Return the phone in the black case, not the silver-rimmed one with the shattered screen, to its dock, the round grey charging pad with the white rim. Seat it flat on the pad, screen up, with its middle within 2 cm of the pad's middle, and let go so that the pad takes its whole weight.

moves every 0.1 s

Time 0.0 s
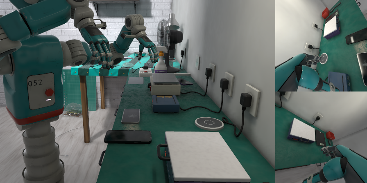C516 R478520388500600500570500428063t510492581i514569582m503570583r492570580l481569568e420504378 L508530470500600500431500572064t510508581i514431582m503430583r492430580l481431568e470530511

R498500500 L498499500t502501500i500498499m500501500r500501500
Lt500508497i502487493m500511500r500511500l500508504
Lt501512494i502486492m500521500r500519501l499512505
Lt500511495i502488493m499518502r499522501l498520506
Lm500522494r500523496l500522503
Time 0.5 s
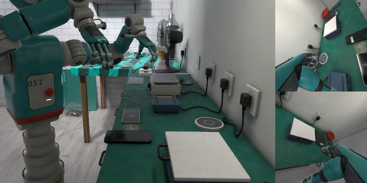C516 R478520388500600500570500428063t510492581i514569582m503570583r492570580l481569568e420504378 L508530470500600500431500572064t511518577i516416574m502450584r491451581l479447574e470530511

Lm501521491r501522493l503521500
Lm501520489r502520490l506519496
Lm501516486r502517487l506516494
Lm500513485r502515485l505511494
Lt500503498m500508487r501509487l504507494
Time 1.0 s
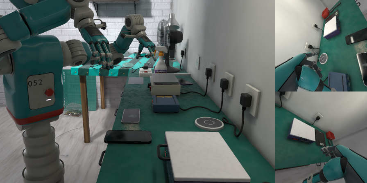C516 R478520388500600500570500428063t510492581i514569582m503570583r492570580l481569568e420504378 L508530470500600500431500572061t511518577i516415574m503478563r494480563l487474568e470530511

Lm500503490r501504489l503505495
Lm500500492r500501492l502504495
Lm500498493r500499492l502503495
Lm500498494r500498493l501502495
Lr500498494l501501495
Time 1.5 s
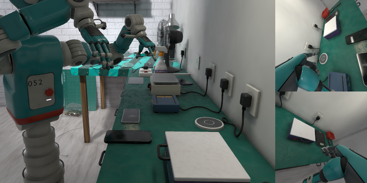C516 R478520388500600500570500428063t510492581i514569582m503570583r492570580l481569568e420504378 L508530470500600500431500572064t511520575i516415574m503478551r494481549l488480560e470530511

Lr500497494l501501495
L498499500l501501494
L497499500l501500494
Ll501500494
R498499500 Ll501499494
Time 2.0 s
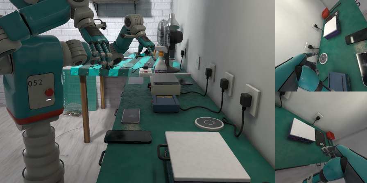C516 R478520388500600500570500428063t510492581i514569582m503570583r492570580l481569568e420504378 L508530470500600500431500572064t511520575i516415574m503478550r494478544l488481551e470531511

Ll501499494
Ll500499494
L499501497500501499500l500498494
L500509485501505497500l500498495
L501518472502509494500l500498496
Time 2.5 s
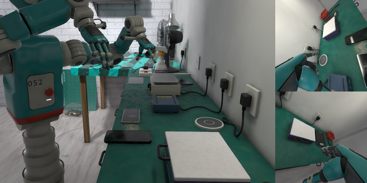C516 R478520388500600500570500428063t510492581i514569582m503570583r492570580l481569568e420504378 L509533466502600501434501575064t511520575i516415574m503478550r494478544l487479542e470531511

L502525463503512492500
L502529459503513491500
L500531457503514491500
L497531457503514490500
L493530459503514490500
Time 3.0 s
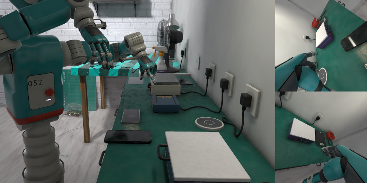C516 R478520388500600500570500428063t510492581i514569582m503570583r492570580l481569568e420504378 L510548444519598505454505589064t511520575i516415574m503478550r494478544l487478540e475528507

L489530461503515490500
L485529465504515490500
L481527469504515490500
Re500501501 L478526471503515490500e518486475
L476526472503515490500e519482468
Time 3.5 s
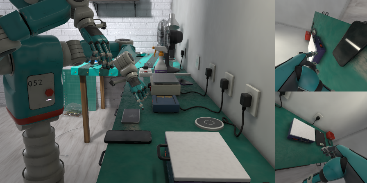C516 R478520388500600500570500428063t510492581i514569582m503570583r492570580l481569568e420504378 L502563427538593504480504598064t511520575i516415574m503478550r494478544l487478540e484522497

L476525474504514490500e519479462
L475526476504514492500e517483455
L478522480503512493500e513488459
L482516484502509494500e509494466
L489509491500505496500e505498480
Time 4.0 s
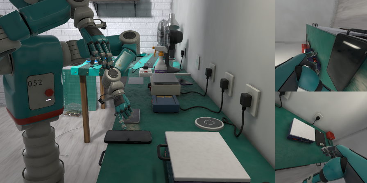C516 R478520388500600500570500428063t510492581i514569582m503570583r492570580l481569568e420504378 L493574416550587500500500600064t511520575i516415574m503478550r494478544l487478540e491515478

L496503497500502499500
hold
hold
hold
hold
L499509500
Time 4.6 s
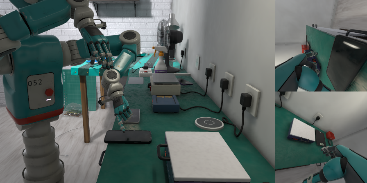C516 R478520388500600500570500428063t510492581i514569582m503570583r492570580l481569568e420504378 L493575416550587500501500600064t511520575i516415574m503478550r494478544l487478540e492515476

L500519500e503506489
L500521501e502506484
L500518501e502503486
L499514500e502504489
L498511500e501504489
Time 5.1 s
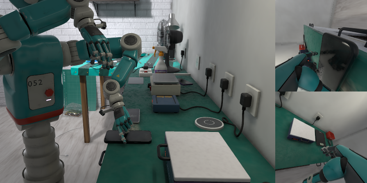C516 R478520388500600500570500428063t510492581i514569582m503570583r492570580l481569568e420504378 L493584416550587500501500600064t511520575i516415574m503478550r494478544l487478540e493518471

L498506500e501502493
Le500501497
hold
L499499501
hold
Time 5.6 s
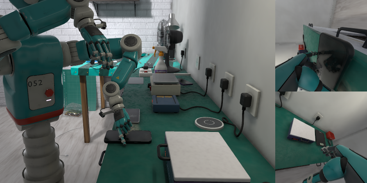C516 R478520388500600500570500428063t510492581i514569582m503570583r492570580l481569568e420504378 L493586416550587500501500600064t511520575i516415574m503478550r494478544l487478540e493518470

Li499500500
Lt500498502i498504503m500499500
Lt499493503i496510505m501497500r499499500l500499500
Lt499491503i495513506m501496499r499497500
Lt499493501i496511504m501495499l500498499
Lt499495501l500498500
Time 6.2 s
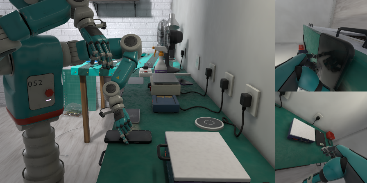C516 R478520388500600500570500428063t510492581i514569582m503570583r492570580l481569568e420504378 L493586416550587500501500600052t511511579i511426579m504474549r494476544l487477540e493518470

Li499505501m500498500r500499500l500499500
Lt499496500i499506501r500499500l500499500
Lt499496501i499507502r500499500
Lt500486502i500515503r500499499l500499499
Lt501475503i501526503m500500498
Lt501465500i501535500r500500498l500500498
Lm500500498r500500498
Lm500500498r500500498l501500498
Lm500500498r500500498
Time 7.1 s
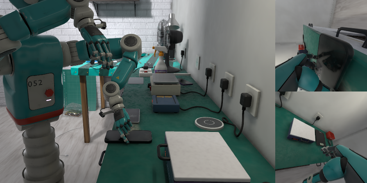C516 R478520388500600500570500428063t510492581i514569582m503570583r492570580l481569568e420504378 L493586416550587500501500600049t510509580i509428579m504472546r494474541l486475537e493518470

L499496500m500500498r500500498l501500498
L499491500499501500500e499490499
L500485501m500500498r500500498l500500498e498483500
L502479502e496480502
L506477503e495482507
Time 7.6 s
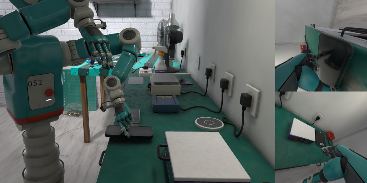C516 R478520388500600500570500428063t510492581i514569582m503570583r492570580l481569568e420504378 L494579416550587499502500600048t511507581i509427579m504472543r494475539l486474535e492513471

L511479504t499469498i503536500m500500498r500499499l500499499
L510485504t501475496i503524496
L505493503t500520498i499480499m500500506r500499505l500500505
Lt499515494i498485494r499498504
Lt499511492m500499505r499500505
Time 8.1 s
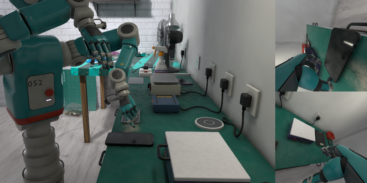C516 R478520388500600500570500428063t510492581i514569582m503570583r492570580l481569568e420504378 L498574418550587499502500600023t510492577i510447576m504472548r493473542l486474539e490508475

Li500500494m500499502r500500501l500500501
Lt500500499i501502500m499503500r500503500l501502500
Lt502505505i504505503m499505499r501504500l501503500
Lt502511504m499504500
Lt503513502i503493502m500503501r500503501l501501501
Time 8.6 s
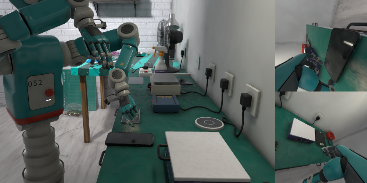C516 R478520388500600500570500428063t510492581i514569582m503570583r492570580l481569568e420504378 L498574418550587499502500600025t512498577i514451576m503476548r494477543l487477539e490508475

Lt501512501i501489501m500502502
Li501489501r500501501
Lt500505501i501492500
Lt500505501i501494501
Li500495500
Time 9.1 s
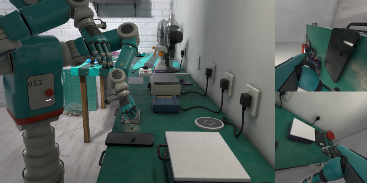C516 R478520388500600500570500428063t510492581i514569582m503570583r492570580l481569568e420504378 L498574418550587499502500600044t513510578i515436578m504477550r494478544l487477540e490508475

Lt500504500i500496500
Lt499505499i500496500
hold
Lt499504499i500497500
Lt500503499i500497500
Lt500503499i499505503
Lt500503498i500497500
Li500495499
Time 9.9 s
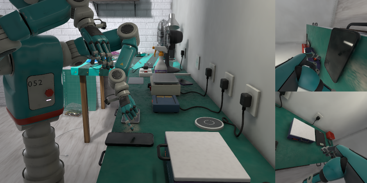C516 R478520388500600500570500428063t510492581i514569582m503570583r492570580l481569568e420504378 L498574418550587499502500600054t512518577i515432579m504477550r494478544l487477540e490508475

Lt500502499i501493498
Li501495499
Li501497499
Li500497499
Li500497499
hold
Li500498500
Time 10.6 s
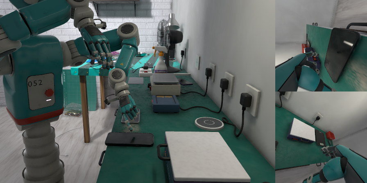C516 R478520388500600500570500428063t510492581i514569582m503570583r492570580l481569568e420504378 L498574418550587499502500600060t512519577i516420576m504477550r494478544l487477540e490508475

Li500498499
Li500497499
Li500496498
hold
L496503495500501500500i500498499
L492508487500502500500
L490513485
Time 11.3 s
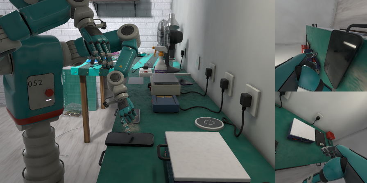C516 R478520388500600500570500428063t510492581i514569582m503570583r492570580l481569568e420504378 L496577414550587498503500600063t512519576i516415574m504477550r494478544l487477540e491509472

L492516489500501500500
L495516495
L497514499
L499512500
L499510500
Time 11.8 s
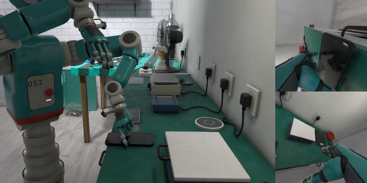C516 R478520388500600500570500428063t510492581i514569582m503570583r492570580l481569568e420504378 L495584412550587498504500600063t512519576i516415574m504477550r494478544l487477540e492515466

L499507500
hold
hold
hold
Lt499494502i495515506m501495500r499495499l499498498
Lt498490503i494515506
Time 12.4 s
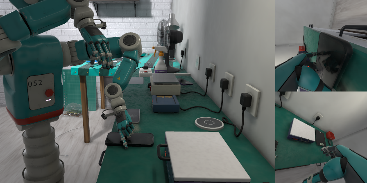C516 R478520388500600500570500428063t510492581i514569582m503570583r492570580l481569568e420504378 L495586412550587498504500600061t511518577i515418576m504476550r494477544l487477540e493517466

hold
Lt499493502i498506502m500498499l500499500
Lt500493502i499505502
Lt500493502i499506502
Lt501492502i500507502
Lt501491501l500499501
Li500508502
Lt501488502i500512502
Lt502479503i501524503m500500498r500500498l500500499
Lt503468501i502534500
Lt503466500i502535499m500500498l501500498
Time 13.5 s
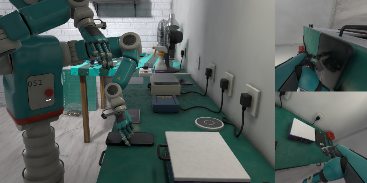C516 R478520388500600500570500428063t510492581i514569582m503570583r492570580l481569568e420504378 L495586412550587498504500600050t509510579i510429579m504472547r493474542l486474538e493517465

Li502534499m500500498r500500498
Lt503465500m500500498l501500498
L499498500m500500498r500500498
L499493500
L499487501m500500498r500500498l500500498
L501481502
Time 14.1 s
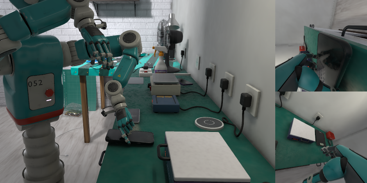C516 R478520388500600500570500428063t510492581i514569582m503570583r492570580l481569568e420504378 L495583412550587498504500600049t512508580i511428579m504472544r493474539l486474535e492515466

L505477503t500468499m500500498
L509478505
L510482505
L506489503t499470499m500499499r500499499l500499499
hold
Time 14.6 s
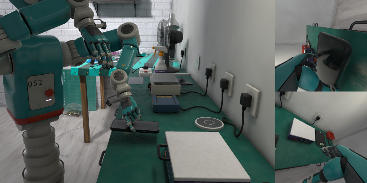C516 R478520388500600500570500428063t510492581i514569582m503570583r492570580l481569568e420504378 L499575414549587498504500600049t511508580i511427578m504471542r493473538l486473534e491508472

hold
hold
R498499500 L499499501
Re502503502 L499498501e499499498
R498499501e502505503 Le498500499
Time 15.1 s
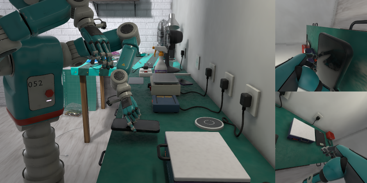C516 R478520388500600500570500428063t510492581i514569582m503570583r492570580l481569568e420504378 L499575414550587498504500600050t510509579i511428579m504471542r494473537l486473534e490508472

Re503507504 Le497501500
R498498500e503508505 Le496502500
Re503509506 Le495502501
Re503510507 Le494503501
Re504510508 Le492503501
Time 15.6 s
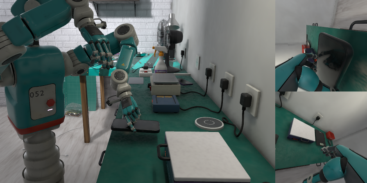C516 R478520388500600500570500428063t510492581i514569582m503570583r492570580l481569568e421508380 L499574414550587498504500600050t510508580i511428579m504471542r494473537l486473534e488509473

Re504510508 Li501536499r500499500l500499500e491503500
Re504510508 Le491502500
R498500500e503509508 L499499500e492502499
Re503508507 Le493502498
R498501501e503506505 L498500500e494502498
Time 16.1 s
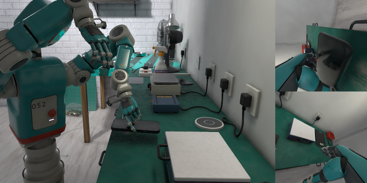C516 R478520388500600500570500428063t510492581i514569582m503570583r492570580l481569568e422512384 L499574414550587498504500600049t510508581i511427578m504471542r494472537l485472534e483510474

Re502504503 Le497502497
Lt501471499i501538499
R498500500 L499499501
hold
hold
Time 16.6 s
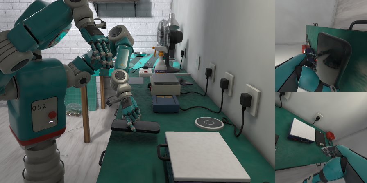C516 R478520388500600500570500428063t510492581i514569582m503570583r492570580l481569568e422513385 L499575414550587498504500600049t512507581i510426578m504471542r494472537l485472534e482510475

L513499506500497499500t499472499e503505504
L528499512500494499500e502506507
L539500517500491500500t498472499i502539500e501504505
L545500519500489500500
L548499520500488500500
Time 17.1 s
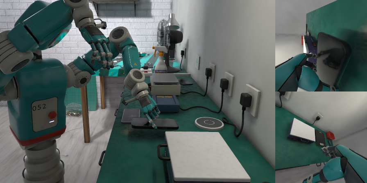C516 R478520388500600500570500428063t510492581i514569582m503570583r492570580l481569568e422513385 L517575422549587505490500599049t511507581i511426578m504471542r494472537l485472534e483512478

L550499521501488500500t497473499i501540499
L550499521501488499500
L550499522500488499500
L550500522500488499500
L550500521500488499500
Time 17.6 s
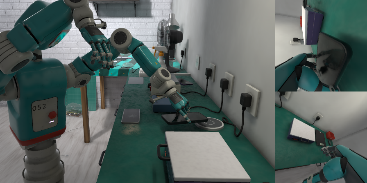C516 R478520388500600500570500428063t510492581i514569582m503570583r492570580l481569568e422513385 L544576433548587516469500595049t509507581i511426578m504471542r494472537l485472534e485512468

L547499519500489500500t500474499i502541499e514523469
L543499518500490500500e516531477
L535501516500490500500e515534483
L527503512500492499500e513535488
L517507509501495499500e512533494
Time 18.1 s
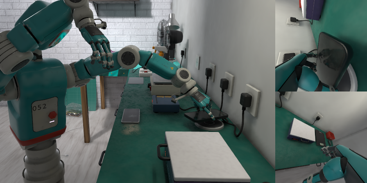C516 R478520388500600500570500428063t510492581i514569582m503570583r492570580l481569568e422513385 L564577441545587523454500589049t509507581i513426578m504471542r494472537l485472534e491525458

L510511507t502474499i500542498e509530499
L505512504e506526500
L501510503e505520500
L499508501e503516500
L498506501
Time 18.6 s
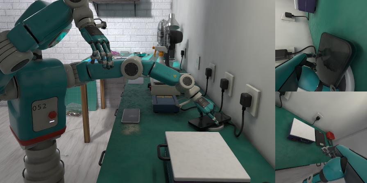C516 R478520388500600500570500428063t510492581i514569582m503570583r492570580l481569568e422513385 L567582443545586524454500589049t511507581i511426578m504471542r494472537l485472534e494535459

hold
hold
L497501501
hold
hold
Lt500497501i500517503
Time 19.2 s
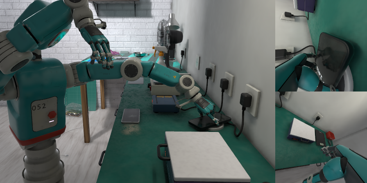C516 R478520388500600500570500428063t510492581i514569582m503570583r492570580l481569568e422513385 L567583443545586524453500588049t511507581i511426578m504471542r494472537l485472534e494537459

Lt499513495i502496497
Lt499513495
Lt499510495i505489495
Lt499507496i505490495
Lt498505497i502497500
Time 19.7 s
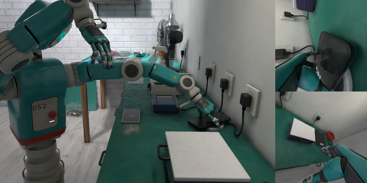C516 R478520388500600500570500428063t510492581i514569582m503570583r492570580l481569568e422513385 L567583443545586524454500589064t509519576i516416572m504471542r494472537l485472534e494537459

Lt499502498
Lt499502499i499503503
Li500500501
L496499501i500499500
Lt499503498i500498499
hold
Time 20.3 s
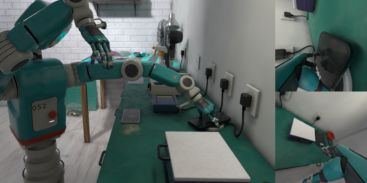C516 R478520388500600500570500428063t510492581i514569582m503570583r492570580l481569568e422513385 L567583443545586524454500589064t508518576i516416574m504471542r494472537l485472534e494537459

hold
hold
hold
L495499500
L494498500
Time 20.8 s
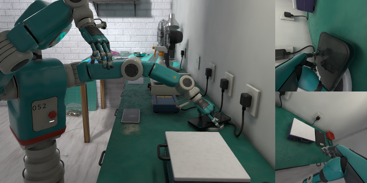C516 R478520388500600500570500428063t510492581i514569582m503570583r492570580l481569568e422513385 L567583443545586524454500589064t508520575i516415574m504471542r494472537l485472534e494536459

hold
hold
hold
L496490500
L494480500
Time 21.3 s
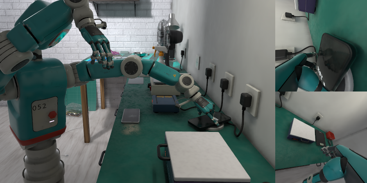C516 R478520388500600500570500428063t510492581i514569582m503570583r492570580l481569568e422513385 L567581443545586524454500589064t508520575i516415574m504471542r494472537l485472534e494534459

L489474500e495477505
L484472501e492471509
L479468503
L474466506
L473469507e482467512
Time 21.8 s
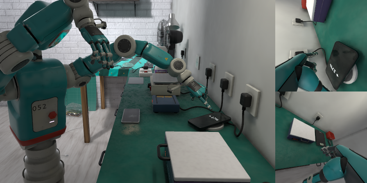C516 R478520388500600500570500428063t510492581i514569582m503570583r492570580l481569568e422513385 L558566444545586524454500589064t508520575i516415574m504471542r494472537l485472534e488517464

L477473506e485476512
L486484504
hold
L498498500
hold
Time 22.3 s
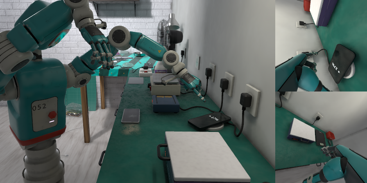C516 R478520388500600500570500428063t510492581i514569582m503570583r492570580l481569568e422513385 L553560445545586524453500589064t508520575i516415574m504471542r494472537l485472534e483510468

hold
hold
hold
L499500500
L500500499
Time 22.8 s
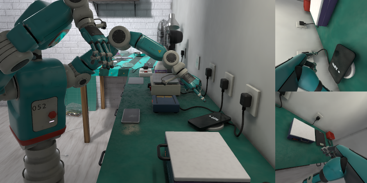C516 R478520388500600500570500428063t510492581i514569582m503570583r492570580l481569568e422513385 L554560445545586524453500589064t508520575i516415574m504471542r494472537l485472534e483510468

hold
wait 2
L498498501
R498499500e502503504 Le501505498
Re503505507 L498498501e499508497
R498499501e504507511 L498498500e498511496
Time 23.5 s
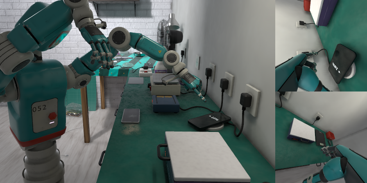C516 R478520388500600500570500428063t510492581i514569582m503570583r492570580l481569568e423514386 L554560445545586524453500589064t508520575i516415574m504471542r494472537l485472534e483511467

Re504508513 Le498513498
Re504510516 Le499515500
R497499500e505510518 Le499516500
R497500500e505510520 L498499500e500516500
Re505509521 Le500515499
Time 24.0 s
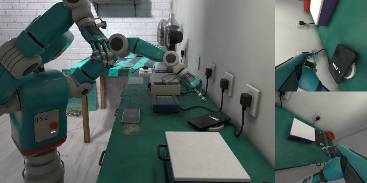C516 R478520388500600500570500428063t510492581i514569582m503570583r492570580l481569568e424518394 L554560445545586524453500589064t508520575i516415574m504471542r494472537l485472534e481517468

R498501500e505507519 Le501512499
Re504505513 L498500501
L498500500
hold
hold
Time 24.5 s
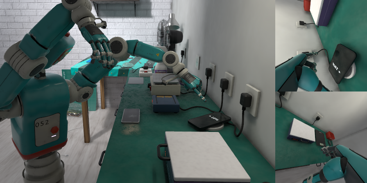C516 R478520388500600500570500428063t510492581i514569582m503570583r492570580l481569568e425519399 L554560445545586524453500589064t508520575i516415574m504471542r494472537l485472534e481520468

hold
L508510498499501501500
R497501501 L519520496e525530496
L525527496499501502500e530541493
L525527497499501502500
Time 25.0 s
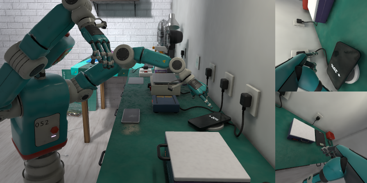C516 R478520388500600500570500428063t510492581i514569582m503570583r492570580l481569568e425519399 L561567444543587522455500589064t508520575i516415574m504471542r494472537l485472534e488529467

L518526498499501501500
L511523499499501501500
L504520500
L499518500
L496515500
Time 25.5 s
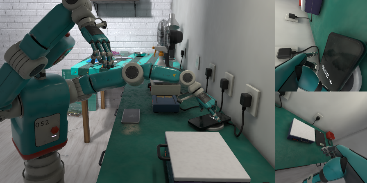C516 R478520388500600500570500428063t510492581i514569582m503570583r492570580l481569568e425519399 L568579443542589521456500590064t508520575i516415574m504471542r494472537l485472534e495543463

L495512500
L496506500
hold
L496499500
hold
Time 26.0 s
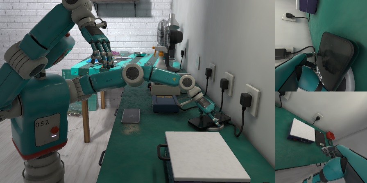C516 R478520388500600500570500428063t510492581i514569582m503570583r492570580l481569568e425519399 L568583443542588521456500590064t508520575i516415574m504471542r494472537l485472534e495544463

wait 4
L495499501
hold
hold
hold
Lt501495503i497507504m500500503r500501502l500500501
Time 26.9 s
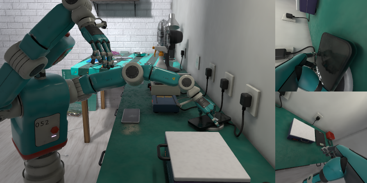C516 R478520388500600500570500428063t510492581i514569582m503570583r492570580l481569568e425519399 L567583443542589521456500590064t508520575i516415574m504471542r494472537l485472534e495543464

Lt502492504i496509505m500500504l500502503
Lt502491503i496510504m500500504r500502503l501502503
Lt501494502i497508503m500500504r500501504l501501503
Lt500496501r500500503l500500503
Li499504501l500500501
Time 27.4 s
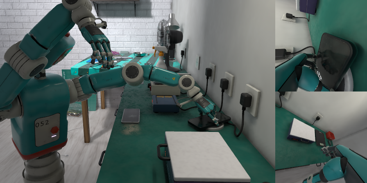C516 R478520388500600500570500428063t510492581i514569582m503570583r492570580l481569568e425519399 L567583443542589521456500590054t509511579i511425579m504471547r494474541l486474537e495543464

Li500504501l500500501
Lt501497500i500505501
Lt501496501
Lt500486502i499515503
Lt500475503i500526503m500500499r500500499l500500499
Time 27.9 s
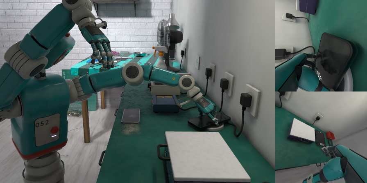C516 R478520388500600500570500428063t510492581i514569582m503570583r492570580l481569568e425519399 L567583443542589521456500590052t510510579i511427579m504471548r494473543l486474539e495543464

Lt501465500i501536500m500500498r500500498l500500498
Lt501466500
Lm500500498r500500498
Lm500500498r500500498l501500498
L496495500m500500498
L495489500
L494487501500498500500m500500498r500500498l500500499
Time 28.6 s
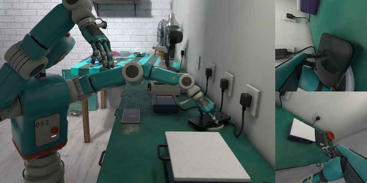C516 R478520388500600500570500428063t510492581i514569582m503570583r492570580l481569568e425519399 L567581443542589521456500590050t510508580i510427579m504471544r494473539l486474535e494542464

L493489501499495500500
L494492501499492500500
L496495501499489501500t499469499m500500498r500499499l500499499
L496497501498487501500
L496498501498486501500
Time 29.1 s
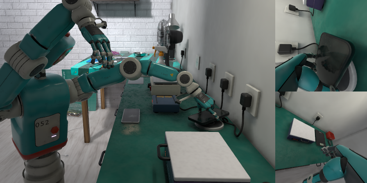C516 R478520388500600500570500428063t510492581i514569582m503570583r492570580l481569568e425519399 L566578443537590525443501582049t510507581i510426578m504471541r494473537l486473534e493537463

L496497501498486501500
L496497501499486502500
L496498501499486502500
L496499501499486501500
L496499501498486501500
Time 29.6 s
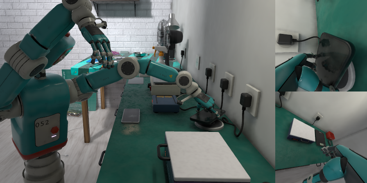C516 R478520388500600500570500428063t510492581i514569582m503570583r492570580l481569568e425519399 L565578444527591531424501565049t510507581i510426578m504471541r494473537l486473534e491535457

L497498501498486501500
L497498501498487501500
L496498501499489501500t499471499i502538500r499499500
L496498501499492501500
hold
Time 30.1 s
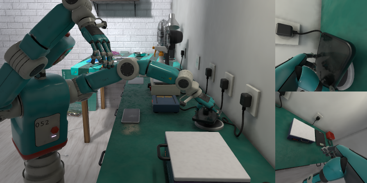C516 R478520388500600500570500428063t510492581i514569582m503570583r492570580l481569568e425519399 L565578444519593533412501548049t509507581i512426578m504471541r493472537l486473534e491536455

hold
hold
L497505501
L497510501
L497510500
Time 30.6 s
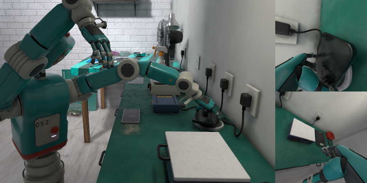C516 R478520388500600500570500428063t510492581i514569582m503570583r492570580l481569568e425519399 L565580445518593533412501547049t508507581i512426578m504471541r493472537l486473534e492537455

L496507500t502471499
L496506500
L497505500
hold
L497501501t503472499i501539499
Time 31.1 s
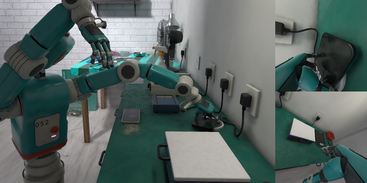C516 R478520388500600500570500428063t510492581i514569582m503570583r492570580l481569568e425519399 L565583444518593533412501547049t508507581i512426578m504471541r493472537l486473534e492538455

hold
hold
hold
Lt504498501i499514503
Lt510514495i501495497
Lt512514494i502496496
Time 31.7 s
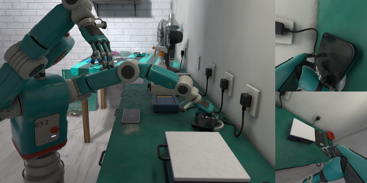C516 R478520388500600500570500428063t510492581i514569582m503570583r492570580l481569568e425519399 L565583444518593533412501547053t510511580i512425578m504471541r493472537l486473534e492538455

Lt513512494i505491495
Lt503507496i507489494
Lt495503498i505492495
Lt489503498i499496498
Lt490503498i497500501
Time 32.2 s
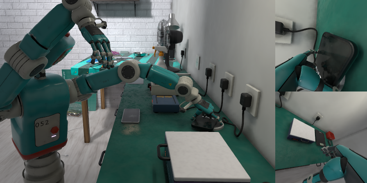C516 R478520388500600500570500428063t510492581i514569582m503570583r492570580l481569568e425519399 L565584445518593533412501547064t515520576i518413570m504471541r493472537l486473534e492538455

Lt495501499i497504504
Lt499500500i499504504
Lt501500500
hold
Li500499500
L497494500
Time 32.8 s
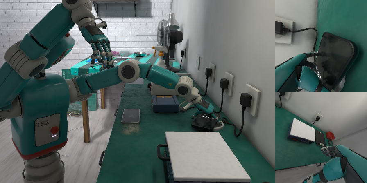C516 R478520388500600500570500428063t510492581i514569582m503570583r492570580l481569568e425519399 L565584445518593533412501547064t511520575i515416574m504471541r493472537l486473534e492538455

L497486500
L494478501500501500500
L489473501500503500500
L482470502501505500500
L476467504500508500500
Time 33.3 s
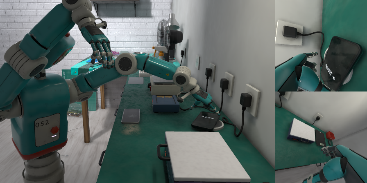C516 R478520388500600500570500428063t510492581i514569582m503570583r492570580l481569568e425519399 L562573445519593532414500550064t511520575i516415574m504471541r493472537l486473534e489530458

L473467505500510500500
L474470504500510500500
L481479503500507500500
L490489502
hold
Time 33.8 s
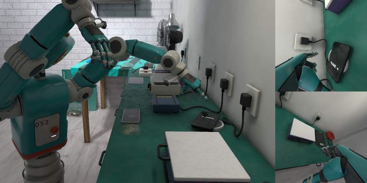C516 R478520388500600500570500428063t510492581i514569582m503570583r492570580l481569568e425519399 L552561446524593529421501561064t511520575i516415574m504471541r493472537l486473534e481519467

hold
hold
hold
hold
L499500500e505505501
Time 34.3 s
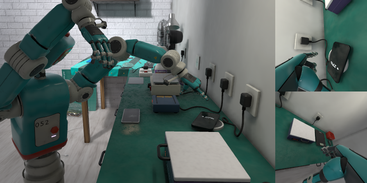C516 R478520388500600500570500428063t510492581i514569582m503570583r492570580l481569568e425519399 L552561446523593529421501561064t511520575i516415574m504471541r493472537l486473534e481519467

R497501500
hold
L498499500
hold
hold
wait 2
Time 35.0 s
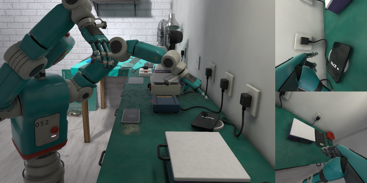C516 R478520388500600500570500428063t510492581i514569582m503570583r492570580l481569568e425519399 L552561446523593529421501561064t511520575i516415574m504471541r493472537l486473534e481520467

hold
L498499500
hold
hold
hold
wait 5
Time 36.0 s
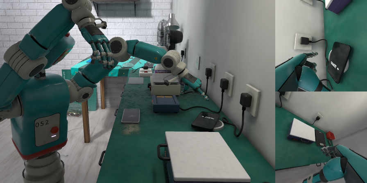C516 R478520388500600500570500428063t510492581i514569582m503570583r492570580l481569568e425519399 L552561446523593529421501561064t511520575i516415574m504471541r493472537l486473534e481520467

done
